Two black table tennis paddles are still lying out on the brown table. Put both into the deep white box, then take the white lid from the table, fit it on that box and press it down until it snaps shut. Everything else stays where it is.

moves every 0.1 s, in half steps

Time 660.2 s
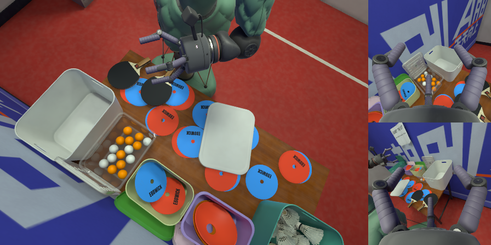C575 R395592422506507400403479493102e450527508 L483592307404507474473476593102e533511363

R501496502 L501496502500500500460
L504504507505498496460
L504518515509494489460
L508534525519490482500
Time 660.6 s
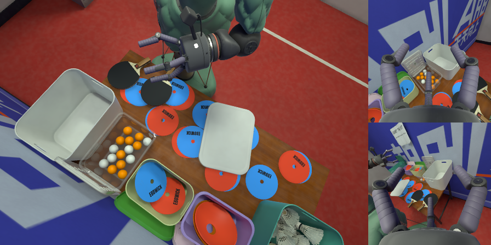C575 R395592422506507400402479493102e450527508 L483593308404510473471474592090e532510365

R503498503 L510544534523488475470
L512552539528486471500
Re497502500 L512558542530486470500e486488564
L512562545531486469500e484492571
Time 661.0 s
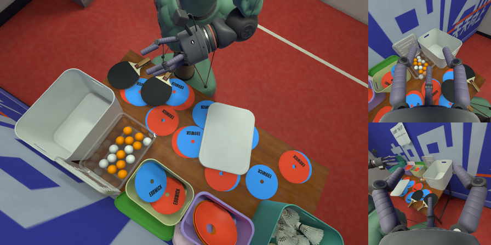C575 R395592423506507400402479493102e450527508 L485604315411532469458465584060e530507373

Re500500500 L513564547533486467500e486500574
L514564548531486466500e489502571
L516566550531488466500e496504561
L516568550531490466500e501506551
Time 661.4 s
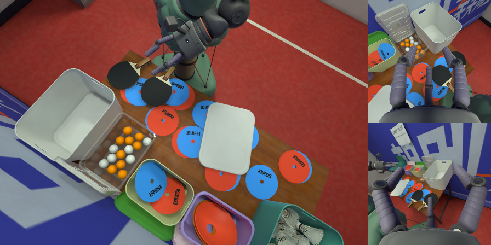C575 R395592423506507400402479493102e450527508 L487614322420552469446460574060e529507385

L516570550533490467500e508504538
L515568552531492466500e513504525
L517570554533494465500e517506511
L517570554532496463500e521506500
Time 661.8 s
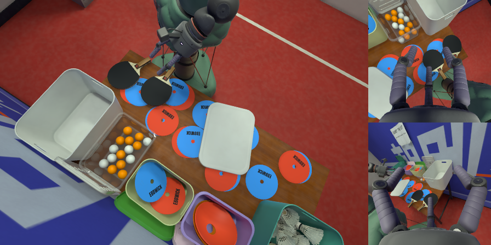C575 R395592423506507400402479493102e450527508 L489628333436574480432459561060e530508390

L517570554530498464500e520510480
L517570554529500463500e519506458
L517570554528502461500
L517570554525502461500
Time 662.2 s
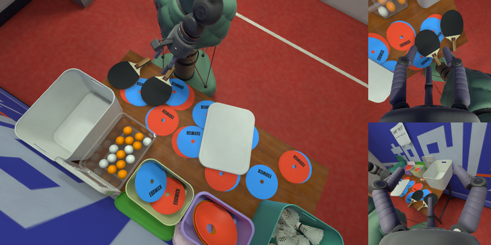C575 R395592423506507400402479493102e450527508 L492641342455589494424465555060e534509384

L517572554520500462500
L517582561515500462500
L519594570506498461500
L522600576498500463500
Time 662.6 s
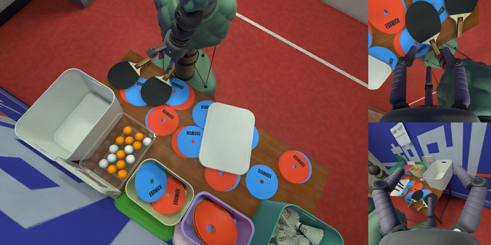C575 R395592423506507400402479493102e450527508 L494655351474597502418477552060e531512365

L523600577491502468500
L523596574490502472500e445586465
L521592571489500481500e450592484
L516580562490498488500e458584496
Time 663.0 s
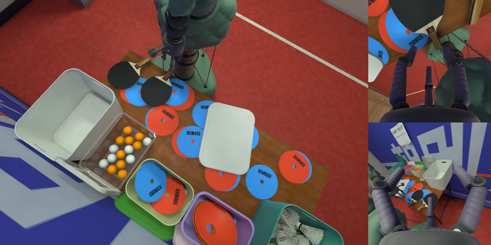C575 R395592423506507400402479493102e450527508 L497672364492600497415495553060e521527357

L513564549492498494500e472574510
L510544536495498497500e483548511
Le491530508
L504508507
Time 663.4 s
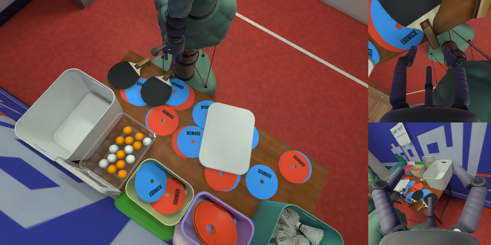C575 R395592423506507400402479493102e450527508 L499682371495600493415500552060e518537359

L501500502
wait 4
L503496500
hold
L503496500
hold
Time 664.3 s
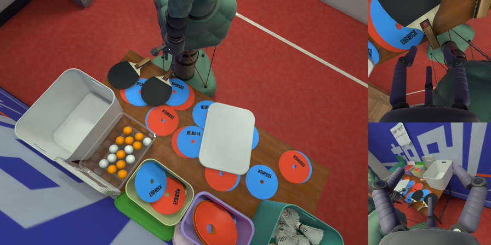C575 R395592423506507400402479493102e450527508 L499682371495600493415500552060e518537359

hold
L500524497
L498550494
L496570493
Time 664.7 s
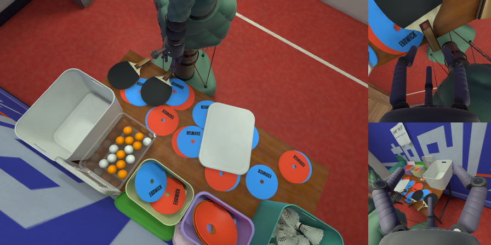C575 R395592423506507400402479493102e450527508 L499687371496600493415500552060e517541358

L498572494e475578474
L499568496497500500500e469578466
L499562498e469574466
L500552500e476562471
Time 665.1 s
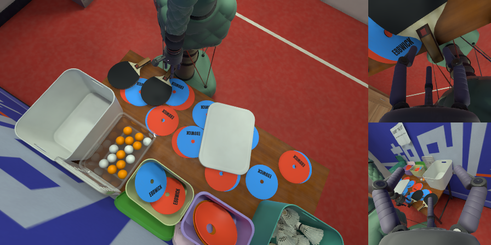C575 R395592423506507400402479493102e450527508 L498700370496600492415501552060e512554353

L500538500e484544477
L501522502e490528485
Re497500500
hold
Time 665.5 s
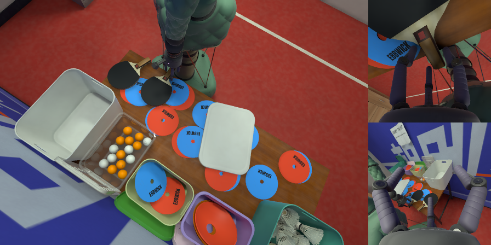C575 R395592423506507400402479493102e450527508 L498704370496600492415501552060e510560350

L503498500500500500460
L503500500500500500460
L503498500501500502460
hold
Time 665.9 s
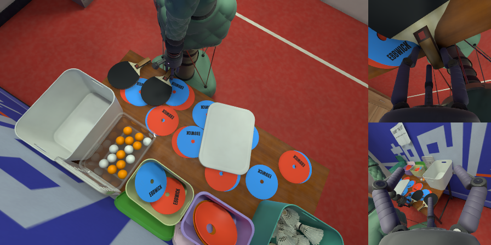C575 R395592423506507400402479493102e450527508 L498704370495600492415500552044e510560350

L501498502500500500460
L501498502500500500490
L500498500500500500490
L501498502500500500490
hold
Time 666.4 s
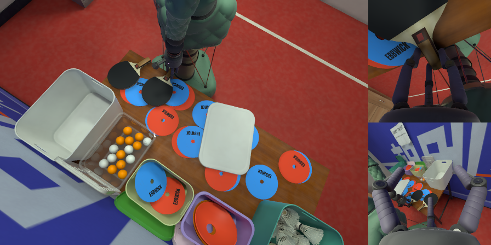C575 R395592423506507400402479493102e450527508 L498704370496600492415500552042e510560350

hold
hold
hold
L500474500
L497446497e501450504
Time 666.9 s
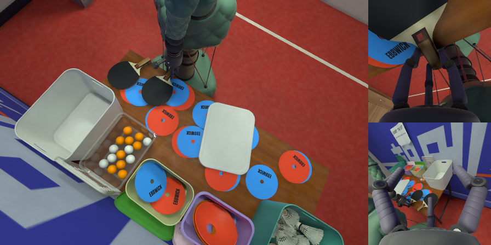C575 R395592423506507400402479493102e450527508 L498702370496600493415500552042e510560350

L488416489e502416509
L480396485e501396510
L470382480500500500500e503384516
L465376477
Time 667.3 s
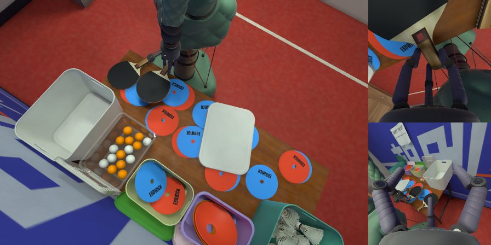C575 R395592423506507400402479493102e450527508 L494684367496600492415501552042e510543351

L461374475e514382520
L460376474e522386520
L456382472502500499500e524398519
L452392467e525416518
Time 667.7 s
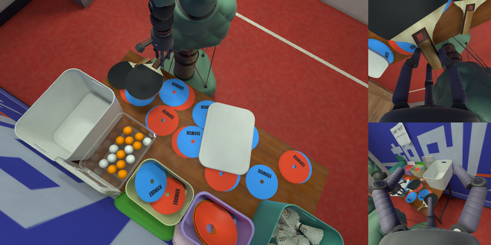C575 R395592423506507400402479493102e450527508 L487663362497600493415501552042e514522355

L439404462e519434513
L427412454e513450510
L415426446501500502500e504470505
L405444439e489494499
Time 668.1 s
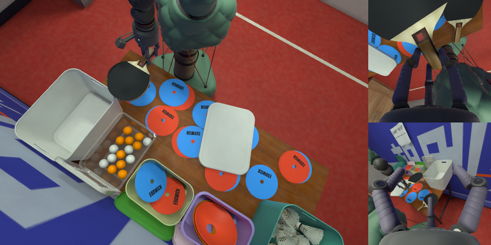C575 R395592423506507400402479493102e450527508 L474649354497600494415501552042e517511357

L397462433501500502500e467510486
L393478431e447520474
L390490428e432528466
L390496428500500500500e425534464
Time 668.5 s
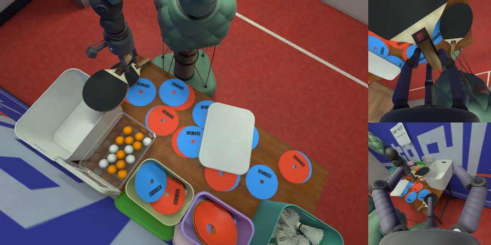C575 R395592423506507400402479493102e450527508 L455646342498600495415501552042e509514353

L389500426
L390500428
L391500427
L391500427
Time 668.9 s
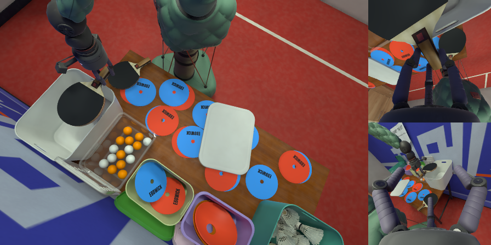C575 R395592423505507400402479493102e450526508 L435647329499600496415501552042e496521347

L395498431500500503500
L402498436
L418498446
L438498458
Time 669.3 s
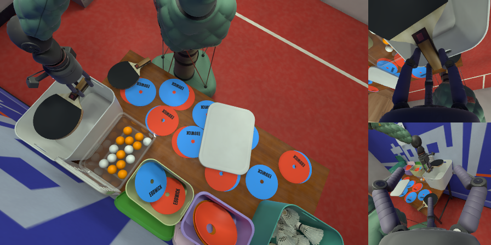C575 R395592422505507400402479493102e450526508 L418647318498600497415500552042e485530342

L461498472
L481496487
hold
hold
hold
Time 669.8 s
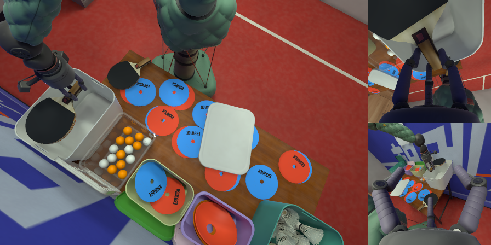C575 R395592423506507400402479493102e450526508 L415648315498600496415500552042e481533341

hold
L501502502
L497530500
L494564500
L494596500
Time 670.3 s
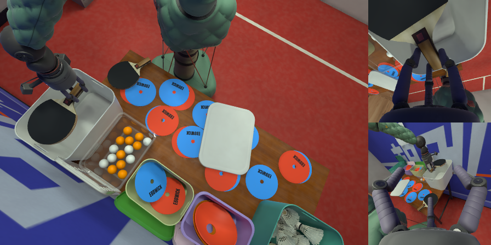C575 R395592423506507400402479493102e450526508 L414652315498600496415500552042e479536340

L497614500
L500622500497500503500
L501624502
L501624502
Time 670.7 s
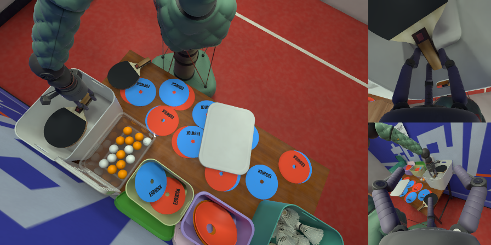C575 R395592422506507400402479493102e450526508 L413674315498600496415500552042e472549335

L501622502
L503614500
L501600502
L501578502
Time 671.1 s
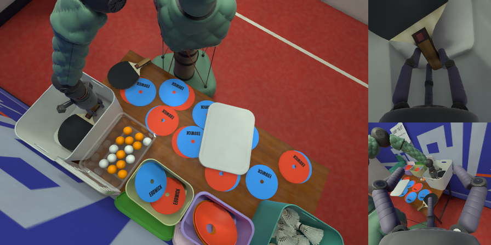C575 R395592422506507400402479493102e450526508 L413695315498600496415500552042e466564332

L501556502498500501518
L501530502
hold
hold
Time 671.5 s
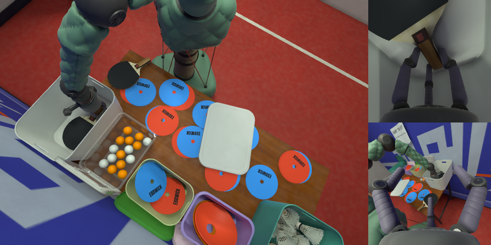C575 R395592423506507400402479493102e450526508 L413703315497600496415500552053e464571331

hold
hold
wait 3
L501470502
L501440502
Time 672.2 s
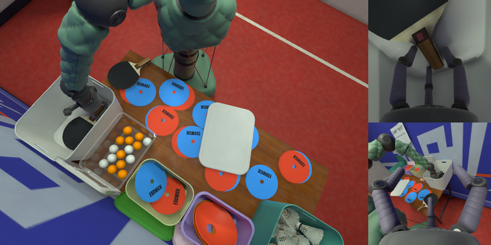C575 R395592422506507400402479493102e450526508 L413702315498600496415500552060e464570331

L500404500
L501386502
L501372502
L503368503
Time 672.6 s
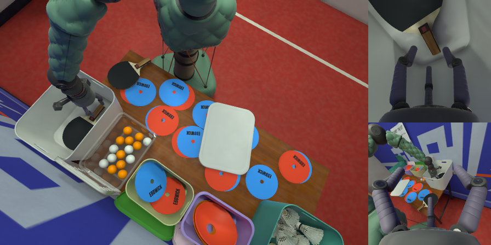C575 R395592423506507400402479493102e450526508 L413687315497600495415500552060e469556334

L503364503
L503364503
L505366506502502499500
L511372517
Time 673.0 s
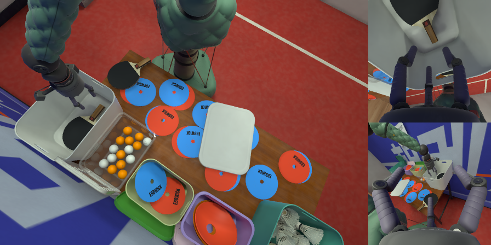C575 R395592423506507400402479493102e450526508 L414661315497600495415500552060e476540338

L530396542500508500500
L551426570500512500500
L569464591500514500500
L576496600500516500500
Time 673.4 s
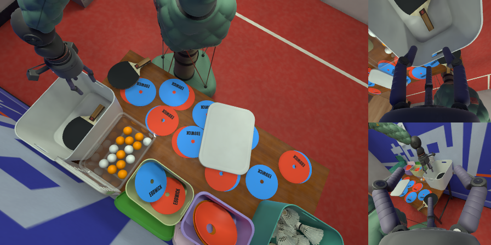C575 R395592423506507400402479493102e450526508 L421647325496600495418500557060e486527345

L578522602500516500500
L576536600498516501500
L574546597498514501500
L574552597500514500500
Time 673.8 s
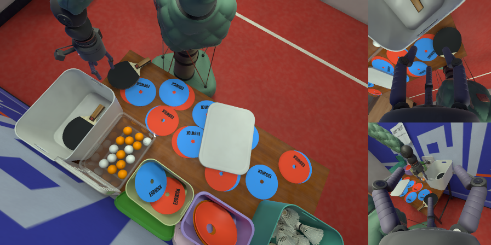C575 R395592423506507400402479493102e450527508 L434653342495600494424500565060e491523349

L572558596500512500500
L573562593500512500500
L571564591498514501500e479528515
L571564591498514501500
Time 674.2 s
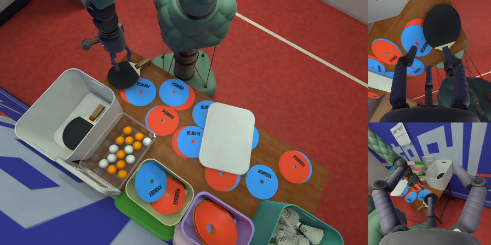C575 R395592423506507400402479493102e450526508 L445662357495600494428501570060e490526352

L569564591500514503500
L569564591501512502500
L563560585501512502500
L560554578500510500500
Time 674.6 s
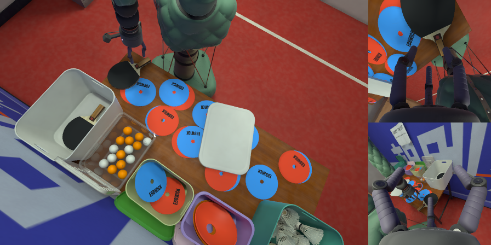C575 R395592423506507400402479493102e450526508 L458675374494600494435500576060e488534358

L550544563498508501500
L539532546500506500500
L523518528
hold
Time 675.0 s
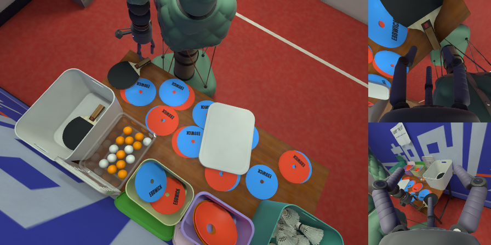C575 R395592423506507400402479493102e450526508 L465682383493600494438501579060e489540363

hold
hold
L500524497
L497550497501502502500
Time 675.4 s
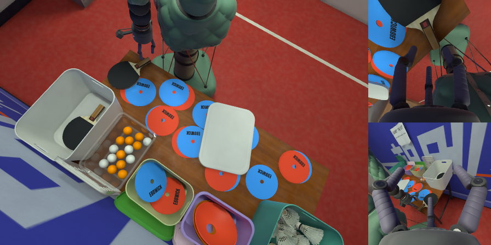C575 R395592423506507400402479493102e450526508 L465683384493600494438501579060e488541363

L497570497
L496572498
L499568498
L499562498
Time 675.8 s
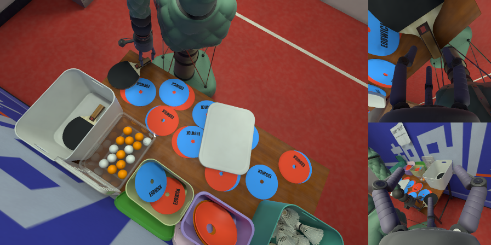C575 R395592423506507400402479493102e450526508 L464696383493600495439500579060e485553362

L502550499
L500538500
L501522502
hold
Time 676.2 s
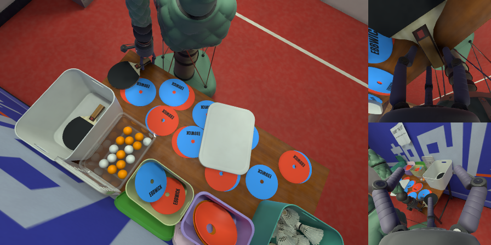C575 R395592423506507400402479493102e450526508 L464704383493600495439500579060e484561362

hold
L502498499500500500460
L502498499500500500460
L502498499500500500460
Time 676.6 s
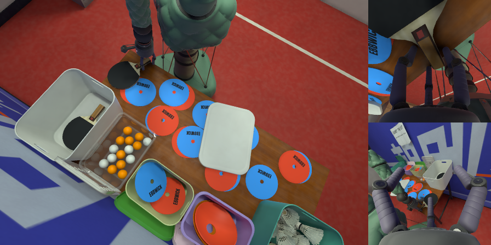C575 R395592423506507400402479493102e450526508 L464705383493600495439500579059e484561362

hold
L501496502500500500460
L501496502500500500460
L503496500500500500490
L503496500500500500490
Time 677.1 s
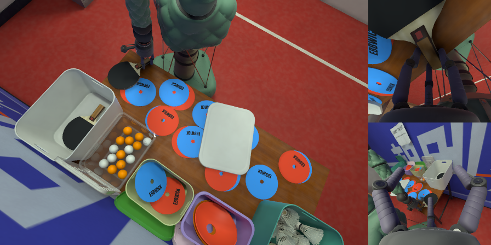C575 R395592423506507400402479493102e450526508 L464705383493600495439500579042e484561362

L503498500501500502490
hold
hold
L500496500500500500500
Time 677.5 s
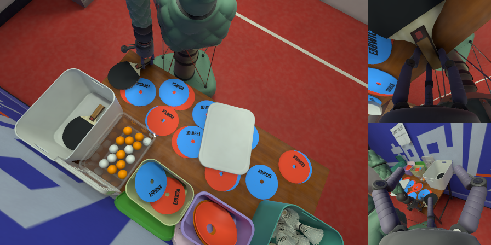C575 R395592423506507400402479493102e450526508 L464705383493600495439500579042e484561362

hold
hold
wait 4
L499498498
hold
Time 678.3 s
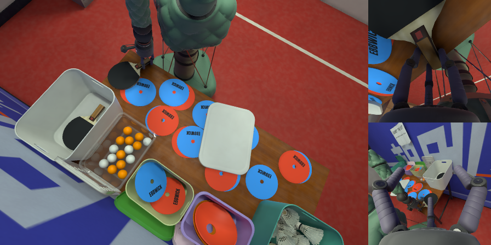C575 R395592423506507400402479493102e450526508 L464705383493600495439500579042e484561362

hold
L502496499
hold
L503492500
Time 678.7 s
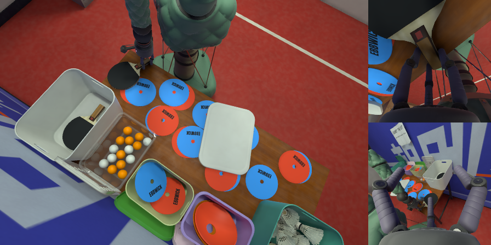C575 R395592423506507400402479493102e450526508 L464704383493600495439500579042e484561361

L501472502
L500444500
L496412495498498501500
L494388490500494500500
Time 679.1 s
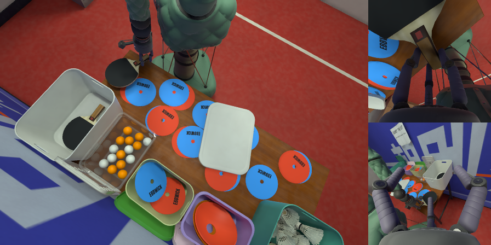C575 R395592423506507400402479493102e450526508 L463694382493600495439500579042e485554362

L491372486500492500500
L492366484502492499500
L490362482500492500500
L488362479500490500500
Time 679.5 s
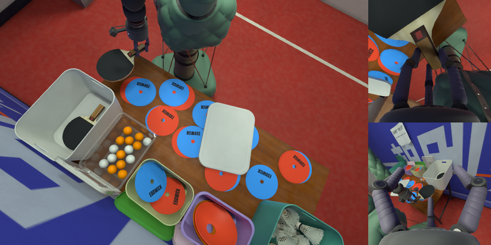C575 R395592423506507400402479493102e450526508 L462674380494600495435500576042e491532361

L480366470500490500500e554396496
L471374459502488499500e561414495
L456392441502488499500
L443412423502486499500
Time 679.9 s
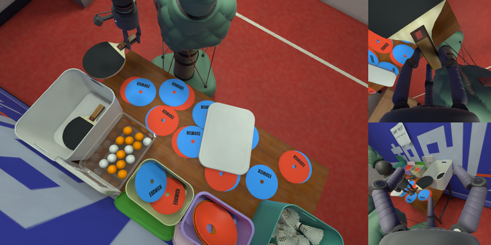C575 R395592423506507400402479493102e450527508 L456650371494600495429500571042e501516360

L432440406502486499500
L424464397502486499500
L422484391500488500500
L420496389498488501500
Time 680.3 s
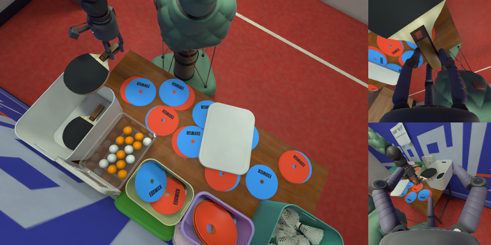C575 R395592423506507400402479493102e450527508 L442645353496600497424499565042e500515355

L420502389498488501500
L420504389498488501500
L420506389497488500500
L420506389497488500500
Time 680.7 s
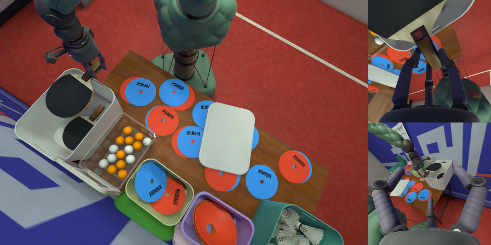C575 R395592423506507400402479493102e450526508 L430646336497600497420500559042e491522348

L423504395498488501500
L430504404498490501500
L444502424497492503500
L460500443497494503500
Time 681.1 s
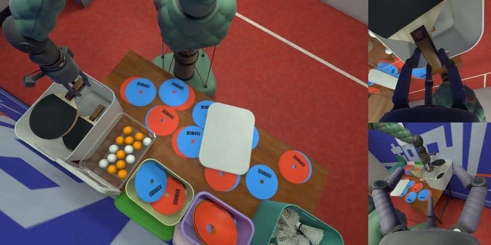C575 R395592422506507400402479493102e450526508 L417648319498600498416500554042e483531342

L476496468
L490496485
hold
hold
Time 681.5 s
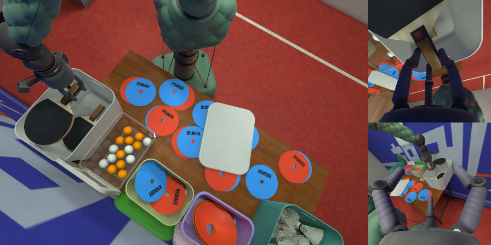C575 R395592423506507400402479493102e450526508 L414648315498600497415500553042e481533341

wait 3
L503494503
hold
L503494503
hold
hold
L501526504498498501500
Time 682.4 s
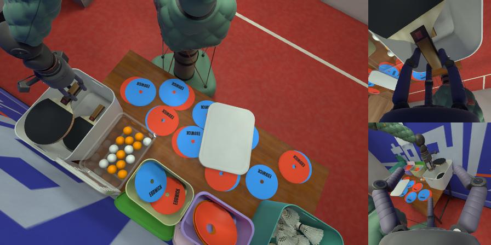C575 R395592423506507400402479493102e450526508 L414648315498600497415500553042e481533341

L501558507497498500500
L501590507497498500500
L500604503
L501610502
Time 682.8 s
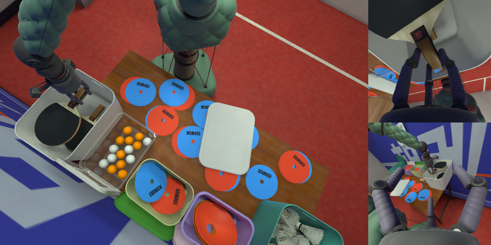C575 R395592423506507400402479493102e450526508 L414661316498600496414500552042e476540338

L501612502
L501612502
L501610502
L503600500
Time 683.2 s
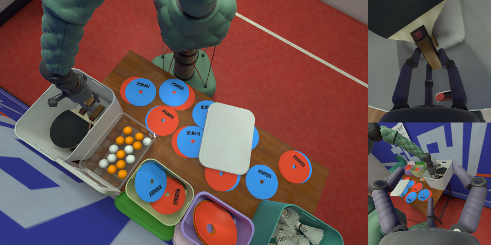C575 R395592423506507400402479493102e450526508 L414682316498600496414500552042e469554334

L503584500
L501564502
L501548502498500501518
L500526500
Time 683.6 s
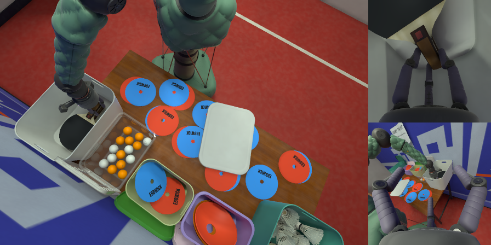C575 R395592422506507400402479493102e450526508 L414695316498600496414500552042e466564332

hold
hold
hold
hold
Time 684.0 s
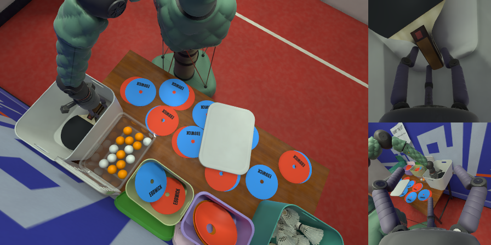C575 R395592423506507400402479493102e450526508 L414697316498600496415500552060e465565332

hold
hold
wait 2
L501468502
L501438502
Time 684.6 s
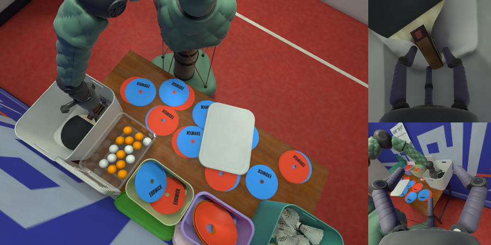C575 R395592422506507400402479493102e450526508 L414697316498600496415500552060e465565332

L501404502
L503386503
L501372502
L501364502
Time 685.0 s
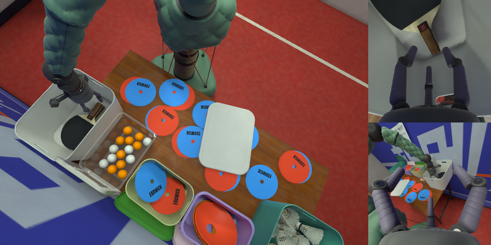C575 R395592423506507400402479493102e450526508 L414681316497600495414500552060e471551335

L503364503
L503364503
L501364502
L501364502
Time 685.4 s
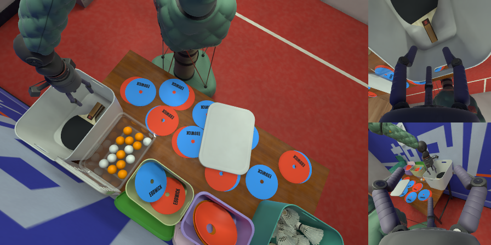C575 R395592423506507400402479493102e450526508 L414655316497600495414500552060e479536340

L501372502
L503384503
L503406503
L501428502
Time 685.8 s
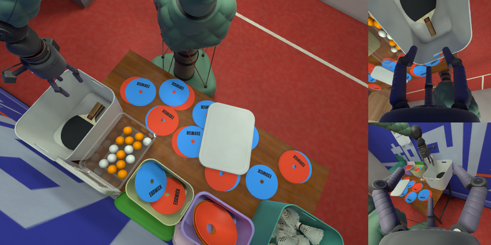C575 R395592423506507400402479493102e450526508 L414635316497600495414500552060e486527345

L501458502
hold
hold
hold
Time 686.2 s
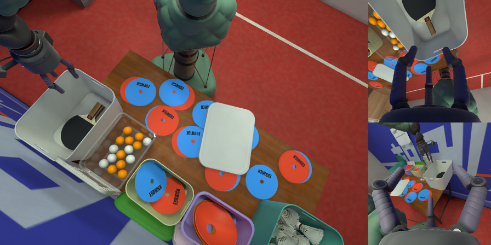C575 R395592423506507400402479493102e450526508 L414630316498600496414500552060e487525346

hold
L503496500
L510500497499502498500
L519508489499506496500
L534518482498508491500
L549526472496512485500
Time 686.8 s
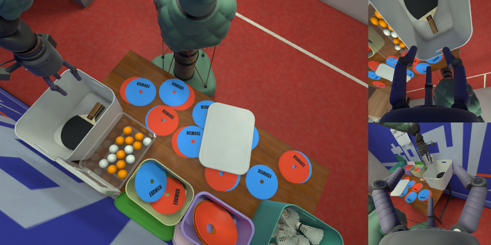C575 R395592423506507400402479493102e450526508 L416631314500600495416503554060e487526345

L567534462495516481500
L585540455495522475500
L601546449496526470500
L617552444497530466500
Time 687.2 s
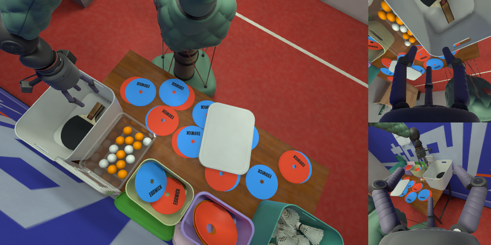C575 R395592423506507400402479493102e450526508 L428637308510599492423513562060e488528342

L635554439499534462500
L650554437501538457500
L667552438504542452500
L681552439509546448500
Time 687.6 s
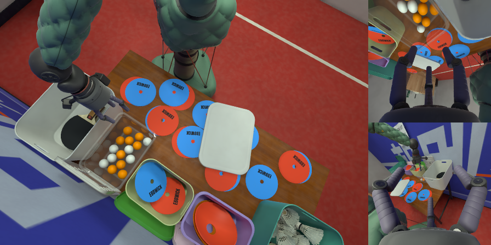C575 R395592423506507400402479493102e450526508 L455649296534593487446531578060e491533335

L692548443513548444500
L703542450519550442500e533544462
L712536458525552437500e537552464
L718528464533554436500e544552463
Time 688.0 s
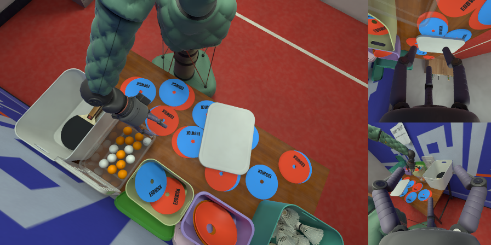C575 R395592422506507400402479493102e450526508 L490657286559579483483533593060e497540328

L719522475538554434500e548550460
L719516484546552433500e554550462
L716512496551552434500e560556466
L711506506560552434500e569552473
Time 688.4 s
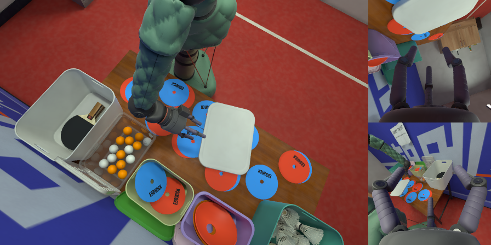C575 R395592422506507400402479493102e450526508 L528662282580556478523506597060e506548322

L702504516565550435500e573556478
L691502525571550435500e578554484
L679502536575550437500e582554489
L664504546579548439500e584554497
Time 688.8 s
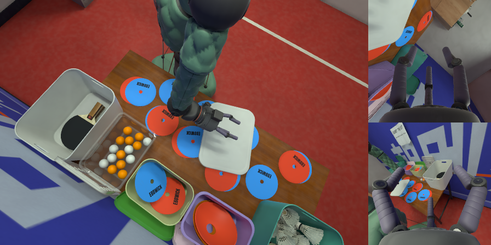C575 R395592422506507400402479493102e450527508 L558663284589536472542461582060e520557319

L648506556580546440500e587552501
L631510560582546442500e587550511
L608514561582546445500e586548512
Re499502498 L586518556581546448500e581546518
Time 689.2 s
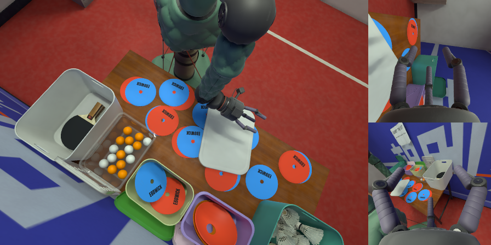C575 R395592422506507400402479493102e450527508 L586665295589520458535412532060e536566320

L563522554578546450500e576542522
L548524554574544454500e572540523
L535524557569542455500e567536530
L523526562563542457500e567534533
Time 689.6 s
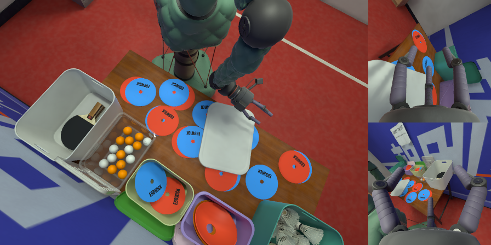C575 R395592422506507400402479493102e450527508 L595669304580518443509402481060e549573324

L513524565557540460500e562534540
L503522566553538463500e558530538
L496520564547536466500e555526540
L490518563544536468500e551522546
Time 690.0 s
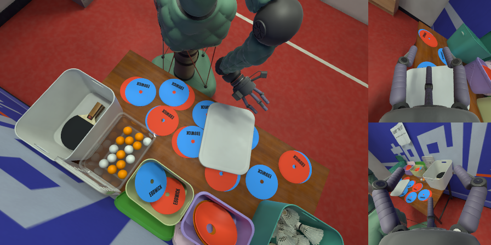C575 R395592422506507400402479493102e450527508 L597674315570521432479415451060e559578331

L485516563538534471500
L479512559532530473500
L475508555526528475500
L474504550523524478500
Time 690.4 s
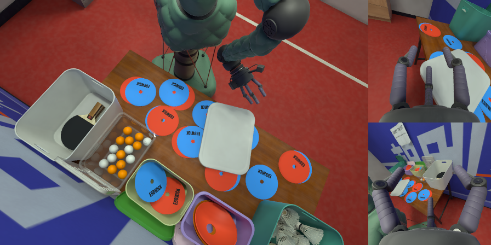C575 R395592423506507400402479493102e450527507 L594676324561525425457431442060e567581338

L475502547520522480500
L475500542514520483500
L477498535511518485500
L479496531510514487500
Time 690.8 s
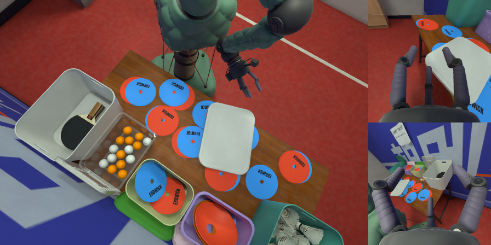C575 R395592423506507400402479493102e450527508 L589677332554527420442444441060e572583344

L482496525508512488500
L485496520506510492500
L489496515503508495500
L493496511502506496500
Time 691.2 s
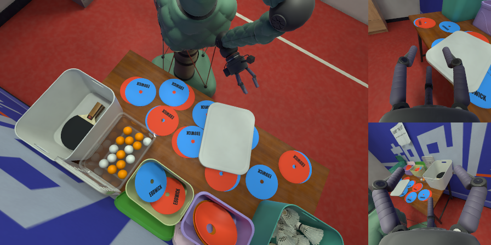C575 R395592423506507400402479493102e450527508 L585677336550528418434451443060e574584347

hold
hold
L501498502
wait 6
L501520502500500500490e491518505
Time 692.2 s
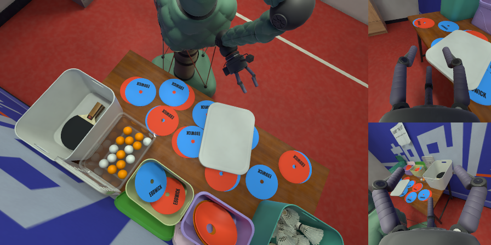C575 R395592423506507400402479493102e450527507 L585677337549527417432452444060e575585348

L500542500e479536510
L500566500e473552512
L500574500e476568512
L501578502501498502500e481572505
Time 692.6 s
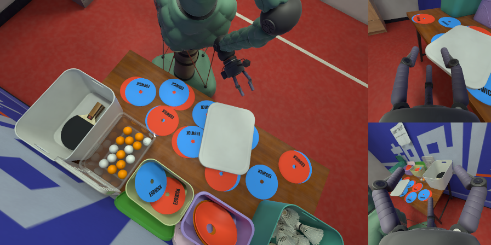C575 R395592423506507400402479493102e450527508 L585686337549527417432452445050e571593350

L500574503
L501558502
L500546503
L501526502
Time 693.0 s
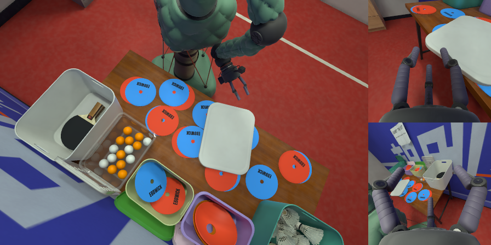C575 R395592422506507400402479493102e450527508 L585697337549527417433452444050e569604351

hold
L501502502
hold
hold
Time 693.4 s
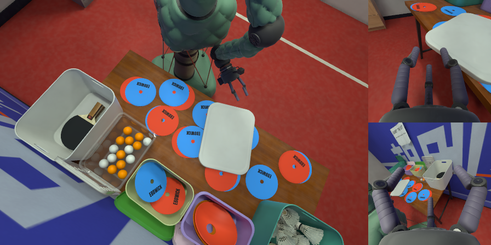C575 R395592423506507400402479493102e450527508 L585700337549528418433452444050e569605351

L504502489495508497500
L505508475488516495500
L509514464482524491500
Re500500500 L508516460479526491500e509542532
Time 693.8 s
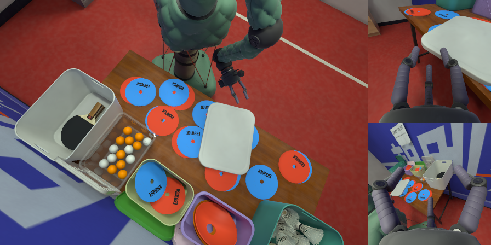C575 R395592423506507400402479493102e450527508 L585702332542520411426451454050e571609353

L510514455482524491500e503536529
L511512454485520494500
L514510452
L517506449
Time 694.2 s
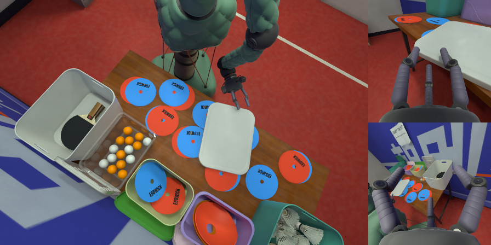C575 R395592423506507400402479493102e450527508 L587704324533511406420450467050e571615356

L517504452500502500500
L515502459
L511500475
L505498488
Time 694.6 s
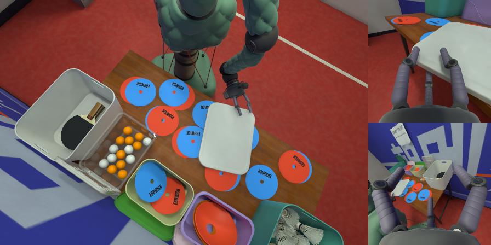C575 R395592422506507400402479493102e450527508 L590705317532511406420450467050e570614352

hold
L500498500500500500460
L501498502500500500460
L501498502500500500460
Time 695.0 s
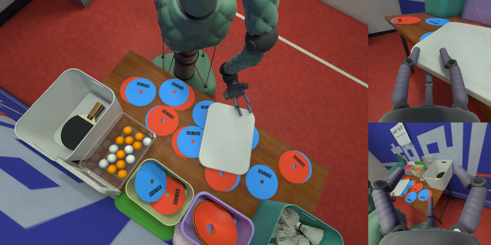C575 R395592423506507400402479493102e450527508 L590705317532511406420450467043e570614352

L501498502500500500460
L501498502500500500465
hold
hold
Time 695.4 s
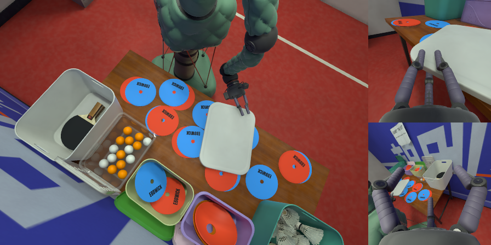C575 R395592423506507400402479493102e450527508 L590704317532508406420449469024e570615352

hold
hold
hold
L501482504508498501500
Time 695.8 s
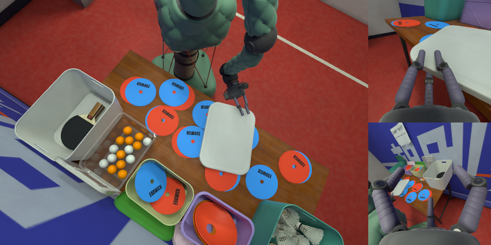C575 R395592423506507400402479493102e450527508 L590704317532507405420449469024e570616353

L501458504507496499500
L501428504507494499500
L501404504506492498500
L504380502503492497500
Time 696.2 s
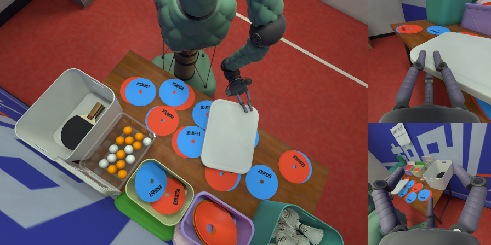C575 R395592422506507400402479493102e450527508 L590692317535510407421450465020e570605351

L503368500499490498500
L500364500497492500500
L499360496496492501500
L495362491498496501500
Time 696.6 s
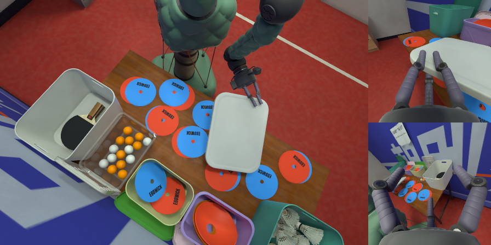C575 R395592422506507400402479493102e450527508 L590668317540510409423451460020e566581350

L490364485e461362507
L479368475503504503500e454358510
L467374470505508503500e443358516
L440388469507510505500
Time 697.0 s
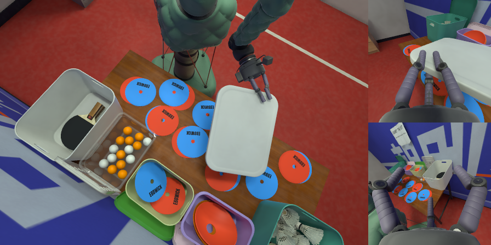C575 R395592422506507400402479493102e450527508 L585646312538514409422451460020e558555352

L416406474505512503500
L392430481503512503500
L380448488501514502500
L371464493500514503500
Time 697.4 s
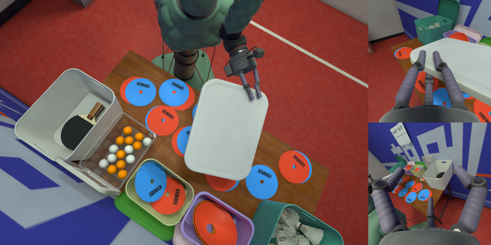C575 R395592423506507400402479493102e450527508 L566634309531517407420451464020e544538355

L368474496498514501500
L371480499498512501500
L374484499497512500500
L377486499497512500500
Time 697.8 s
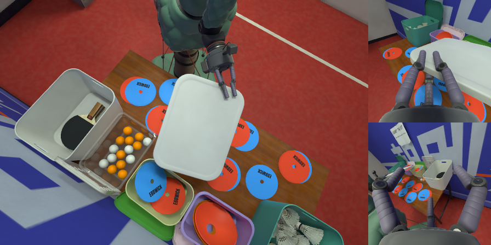C575 R395592423506507400402479493102e450527508 L543631308526517405418451469020e533534357

L378486501498512501500
L379488502498512501500
L378486503497512503500
L374488509496512501500
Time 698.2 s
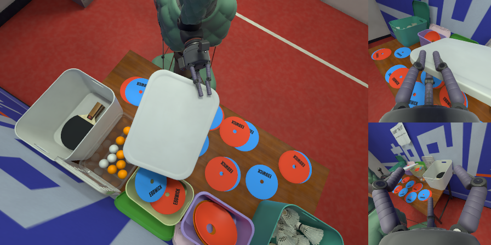C575 R395592423506507400402479493102e450527508 L522630309520516403417451475020e525534357

L371490514496512501500
L369490521494512500500
L368492530494512500500
L370494538494512500500
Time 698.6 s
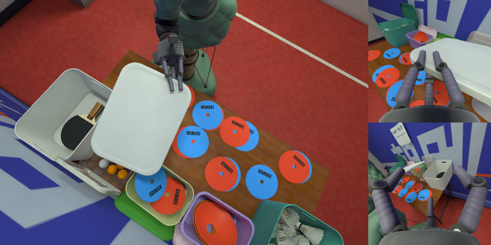C575 R395592423506507400402479493102e450527508 L499629312514514402415451481020e513536357

L374498549493512501500
L377500556492512499500
L383504566490512501500
L387506574489510499500
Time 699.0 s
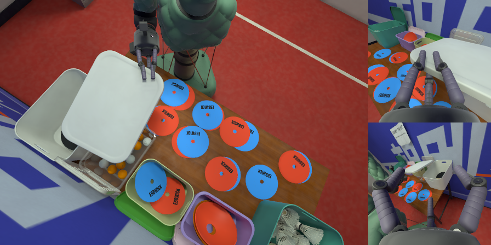C575 R395592423506507400402479493102e450527508 L477629323508509401413451489020e498541362

L391508578489510499500
L390510574489510499500
L385512562489510499500e427548550
L383512541492508499500e430546538
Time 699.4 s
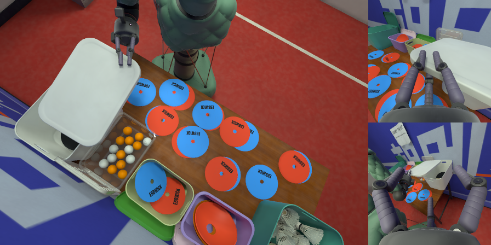C575 R395592423506507400402479493102e450527508 L460631334504503400412452495020e483549371

L385512515494506500500e438546523
L400510493496506501500e450538506
L423506476
L450504474
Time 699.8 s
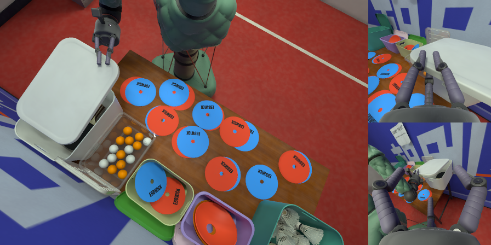C575 R395592423506507400402479493102e450527508 L440634335501500400412453499020e474555373

L475500482
hold
hold
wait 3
L503496497
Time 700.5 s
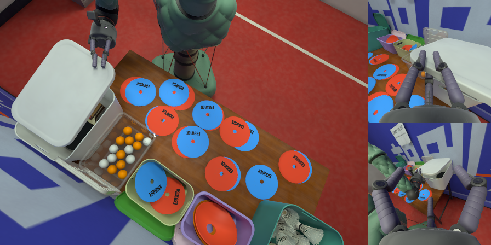C575 R395592423506507400402479493102e450527508 L438634333500501400412453500020e473556372

hold
hold
hold
L492512484493500501500
L481530469488500502500
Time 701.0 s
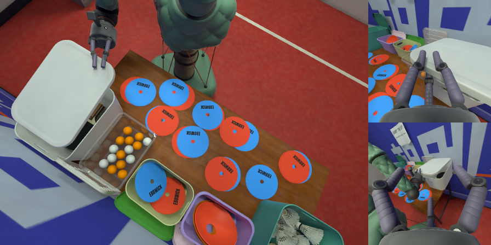C575 R395592423506507400402479493102e450527508 L438634332500500400412453500020e472557372

L473544455487500500500
L470548452487500500500
L474544457487502500500
L482540466490502501500
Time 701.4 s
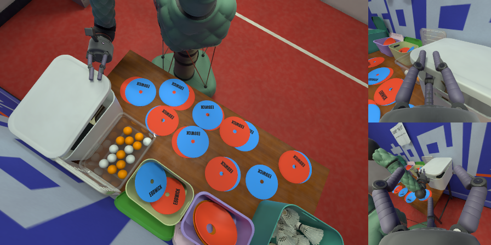C575 R395592423506507400402479493102e450527508 L432643324501492400412453503020e466569367

L489534478493502501500
L497530490
L507520499
L515510506
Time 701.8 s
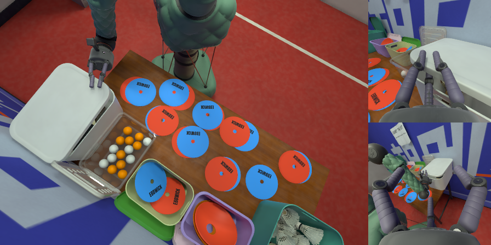C575 R395592423506507400402479493102e450527508 L431649321500489401412453505020e464576365

L519504507500500503500
L518504506501498504500
L514508504502498506500
L510510502502498509500
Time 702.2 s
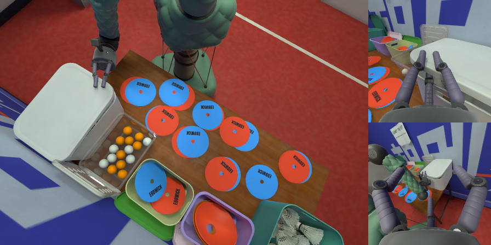C575 R395592423506507400402479493102e450527508 L434650322500490401413452505020e465577365

L506512500503498510500
L503512500505500509510
L503504500502500506507
hold
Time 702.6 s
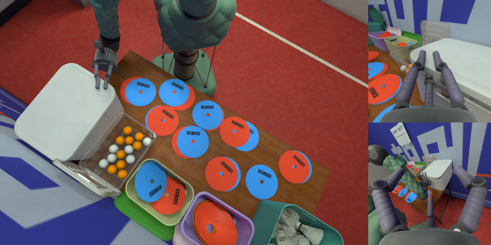C575 R395592423506507400402479493102e450527508 L434653322501492400415448503020e465577365

hold
hold
hold
hold
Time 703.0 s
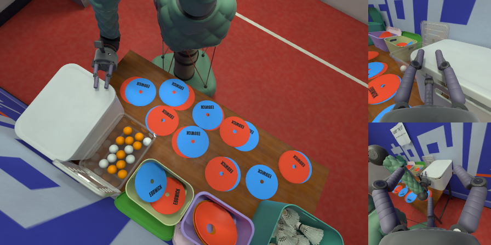C575 R395592423506507400402479493102e450527508 L434652322501492400415447504029e465577365

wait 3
L510498512
L518498524
L525498533
L528494537500500500495
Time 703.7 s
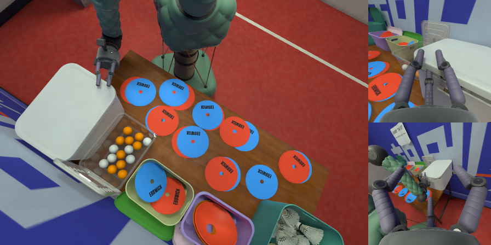C575 R395592423506507400402479493102e450527508 L436653325501492400415447504029e465577367

L532490541501500502500
L534484544503500503500
L528474537512504508500
L518464521522508513500e536426514
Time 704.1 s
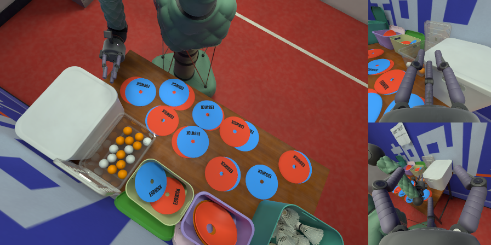C575 R395592423506507400402479493102e450527508 L442651333500495400416446503024e466573370

L506456508531512518500e553406508
L500456500535516520483
L493460495538516520500
L485464489538518520500
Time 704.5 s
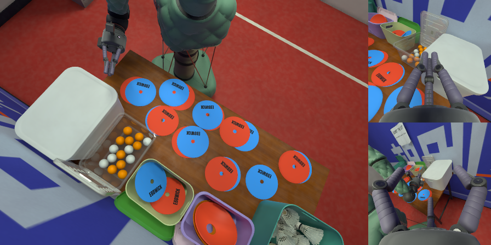C575 R395592423506507400402479493102e450527508 L442644333490514401423436499004e477556371

L474474478538516520500
L465482467538516520500
L457490461538516520500
L451494457539518522500
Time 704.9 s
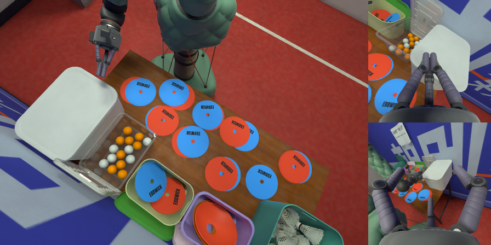C575 R395592423506507400402479493102e450527508 L436641328478534409431428490004e488543367

L450496456539518522500
L449498454539518522500
L443502451538518520500
L439506446539518522500
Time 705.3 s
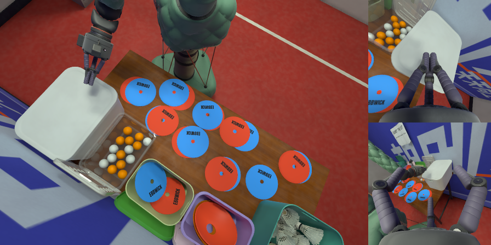C575 R395592423506507400402479493102e450527508 L426641320463550422439423480004e496537361

L431514440539518522500
L426522434538518523500
L425528432535516520500e491530461
L426530434533516517500e482540460
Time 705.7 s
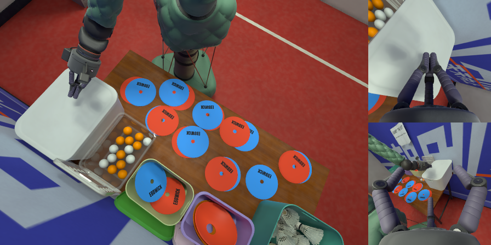C575 R395592423506507400402479493102e450527508 L413645309449560439446422468004e497538355

L438524445527512514500e484538469
L454520458520510512500e483538473
L474510478512506508500
L488504492
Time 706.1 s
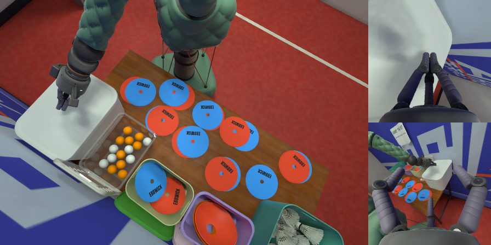C575 R395592422506507400402479493102e450527508 L404649301441564451450423460004e495544350

hold
hold
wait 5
L503496503
hold
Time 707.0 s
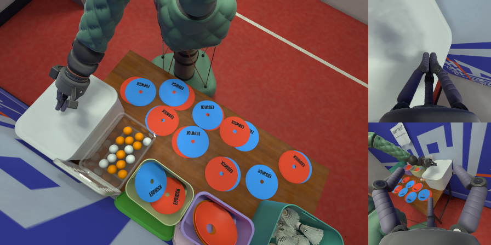C575 R395592423506507400402479493102e450527508 L404649301440564452450423460004e495545350

hold
L501496502
hold
L501506502
L501524504
L504538507
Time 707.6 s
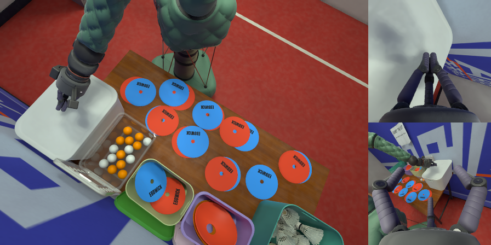C575 R395592423506507400402479493102e450527508 L403650301440564452450423460004e494546350

L504538507
L505530506500500500500
L507524505
L507522505
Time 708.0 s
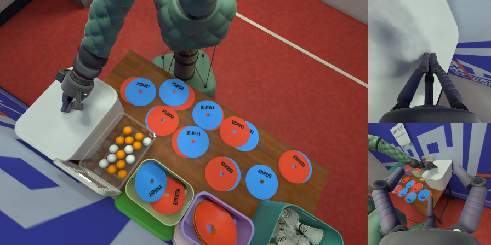C575 R395592423506507400402479493102e450527508 L404656301440563452450423461004e493549349

L508530506
L509534508
L511540509
L511544509
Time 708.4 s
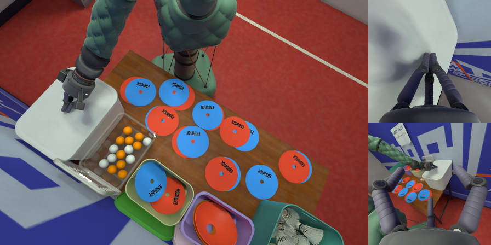C575 R396592423506507400403479493102e450527508 L404656302439562450452421462003e492551349

hold
hold
L511544509
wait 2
L508528506506500492513
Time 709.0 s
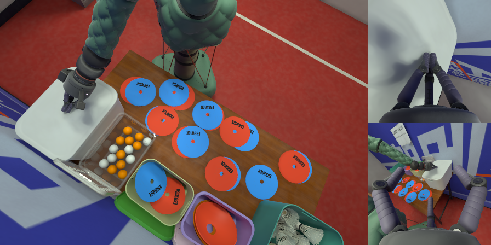C575 R396592423506507400402479493102e450527507 L404656302438560450453420462003e492551349

L504512505
L505492506
L509472508
L518444516
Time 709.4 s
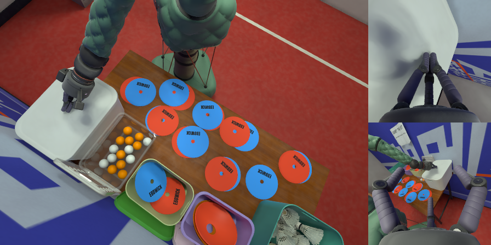C575 R395592422506507400402479493102e450527507 L404656302440564452450423460004e493549349

L529416522502500499540
L546410537502500499540
L561414548502500499540
L572422557500500500540
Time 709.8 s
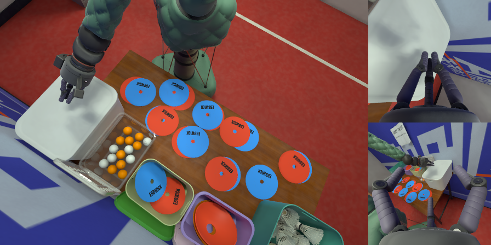C575 R395592423506507400402479493102e450527508 L411642307440564452450423460017e502536354

L577428561500500500540e587442555
L576438559500500500540e582452551
L569446554500500500540
L556458545500500500533
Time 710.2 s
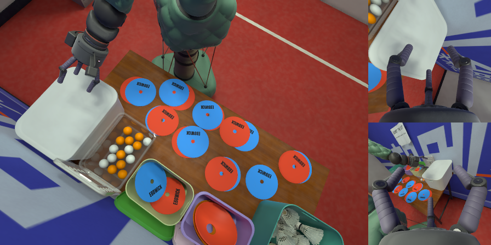C575 R395592423506507400402479493102e450527508 L422631317440564452450423460078e517527364

L541468533
L524480519
L512490508
hold
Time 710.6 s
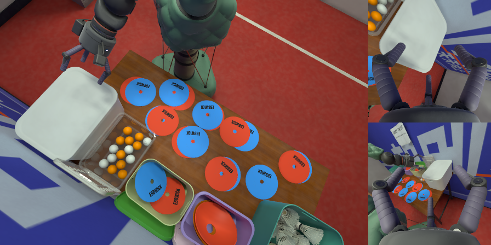C575 R395592423506507400402479493102e450527508 L429626322440564452450423460102e523524367

hold
hold
hold
hold
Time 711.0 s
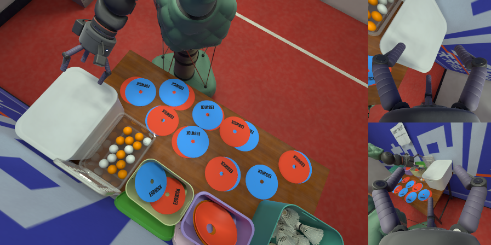C575 R395592423506507400402479493102e450527508 L429626322440564452450423460102e523524367

hold
hold
hold
hold
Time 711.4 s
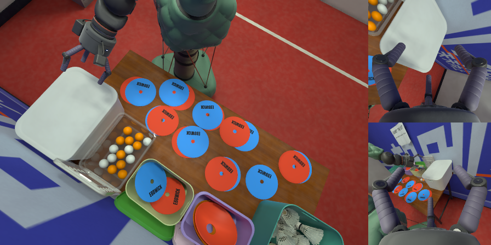C575 R395592423506507400402479493102e450527508 L429626322440564452450423460102e523524367

done
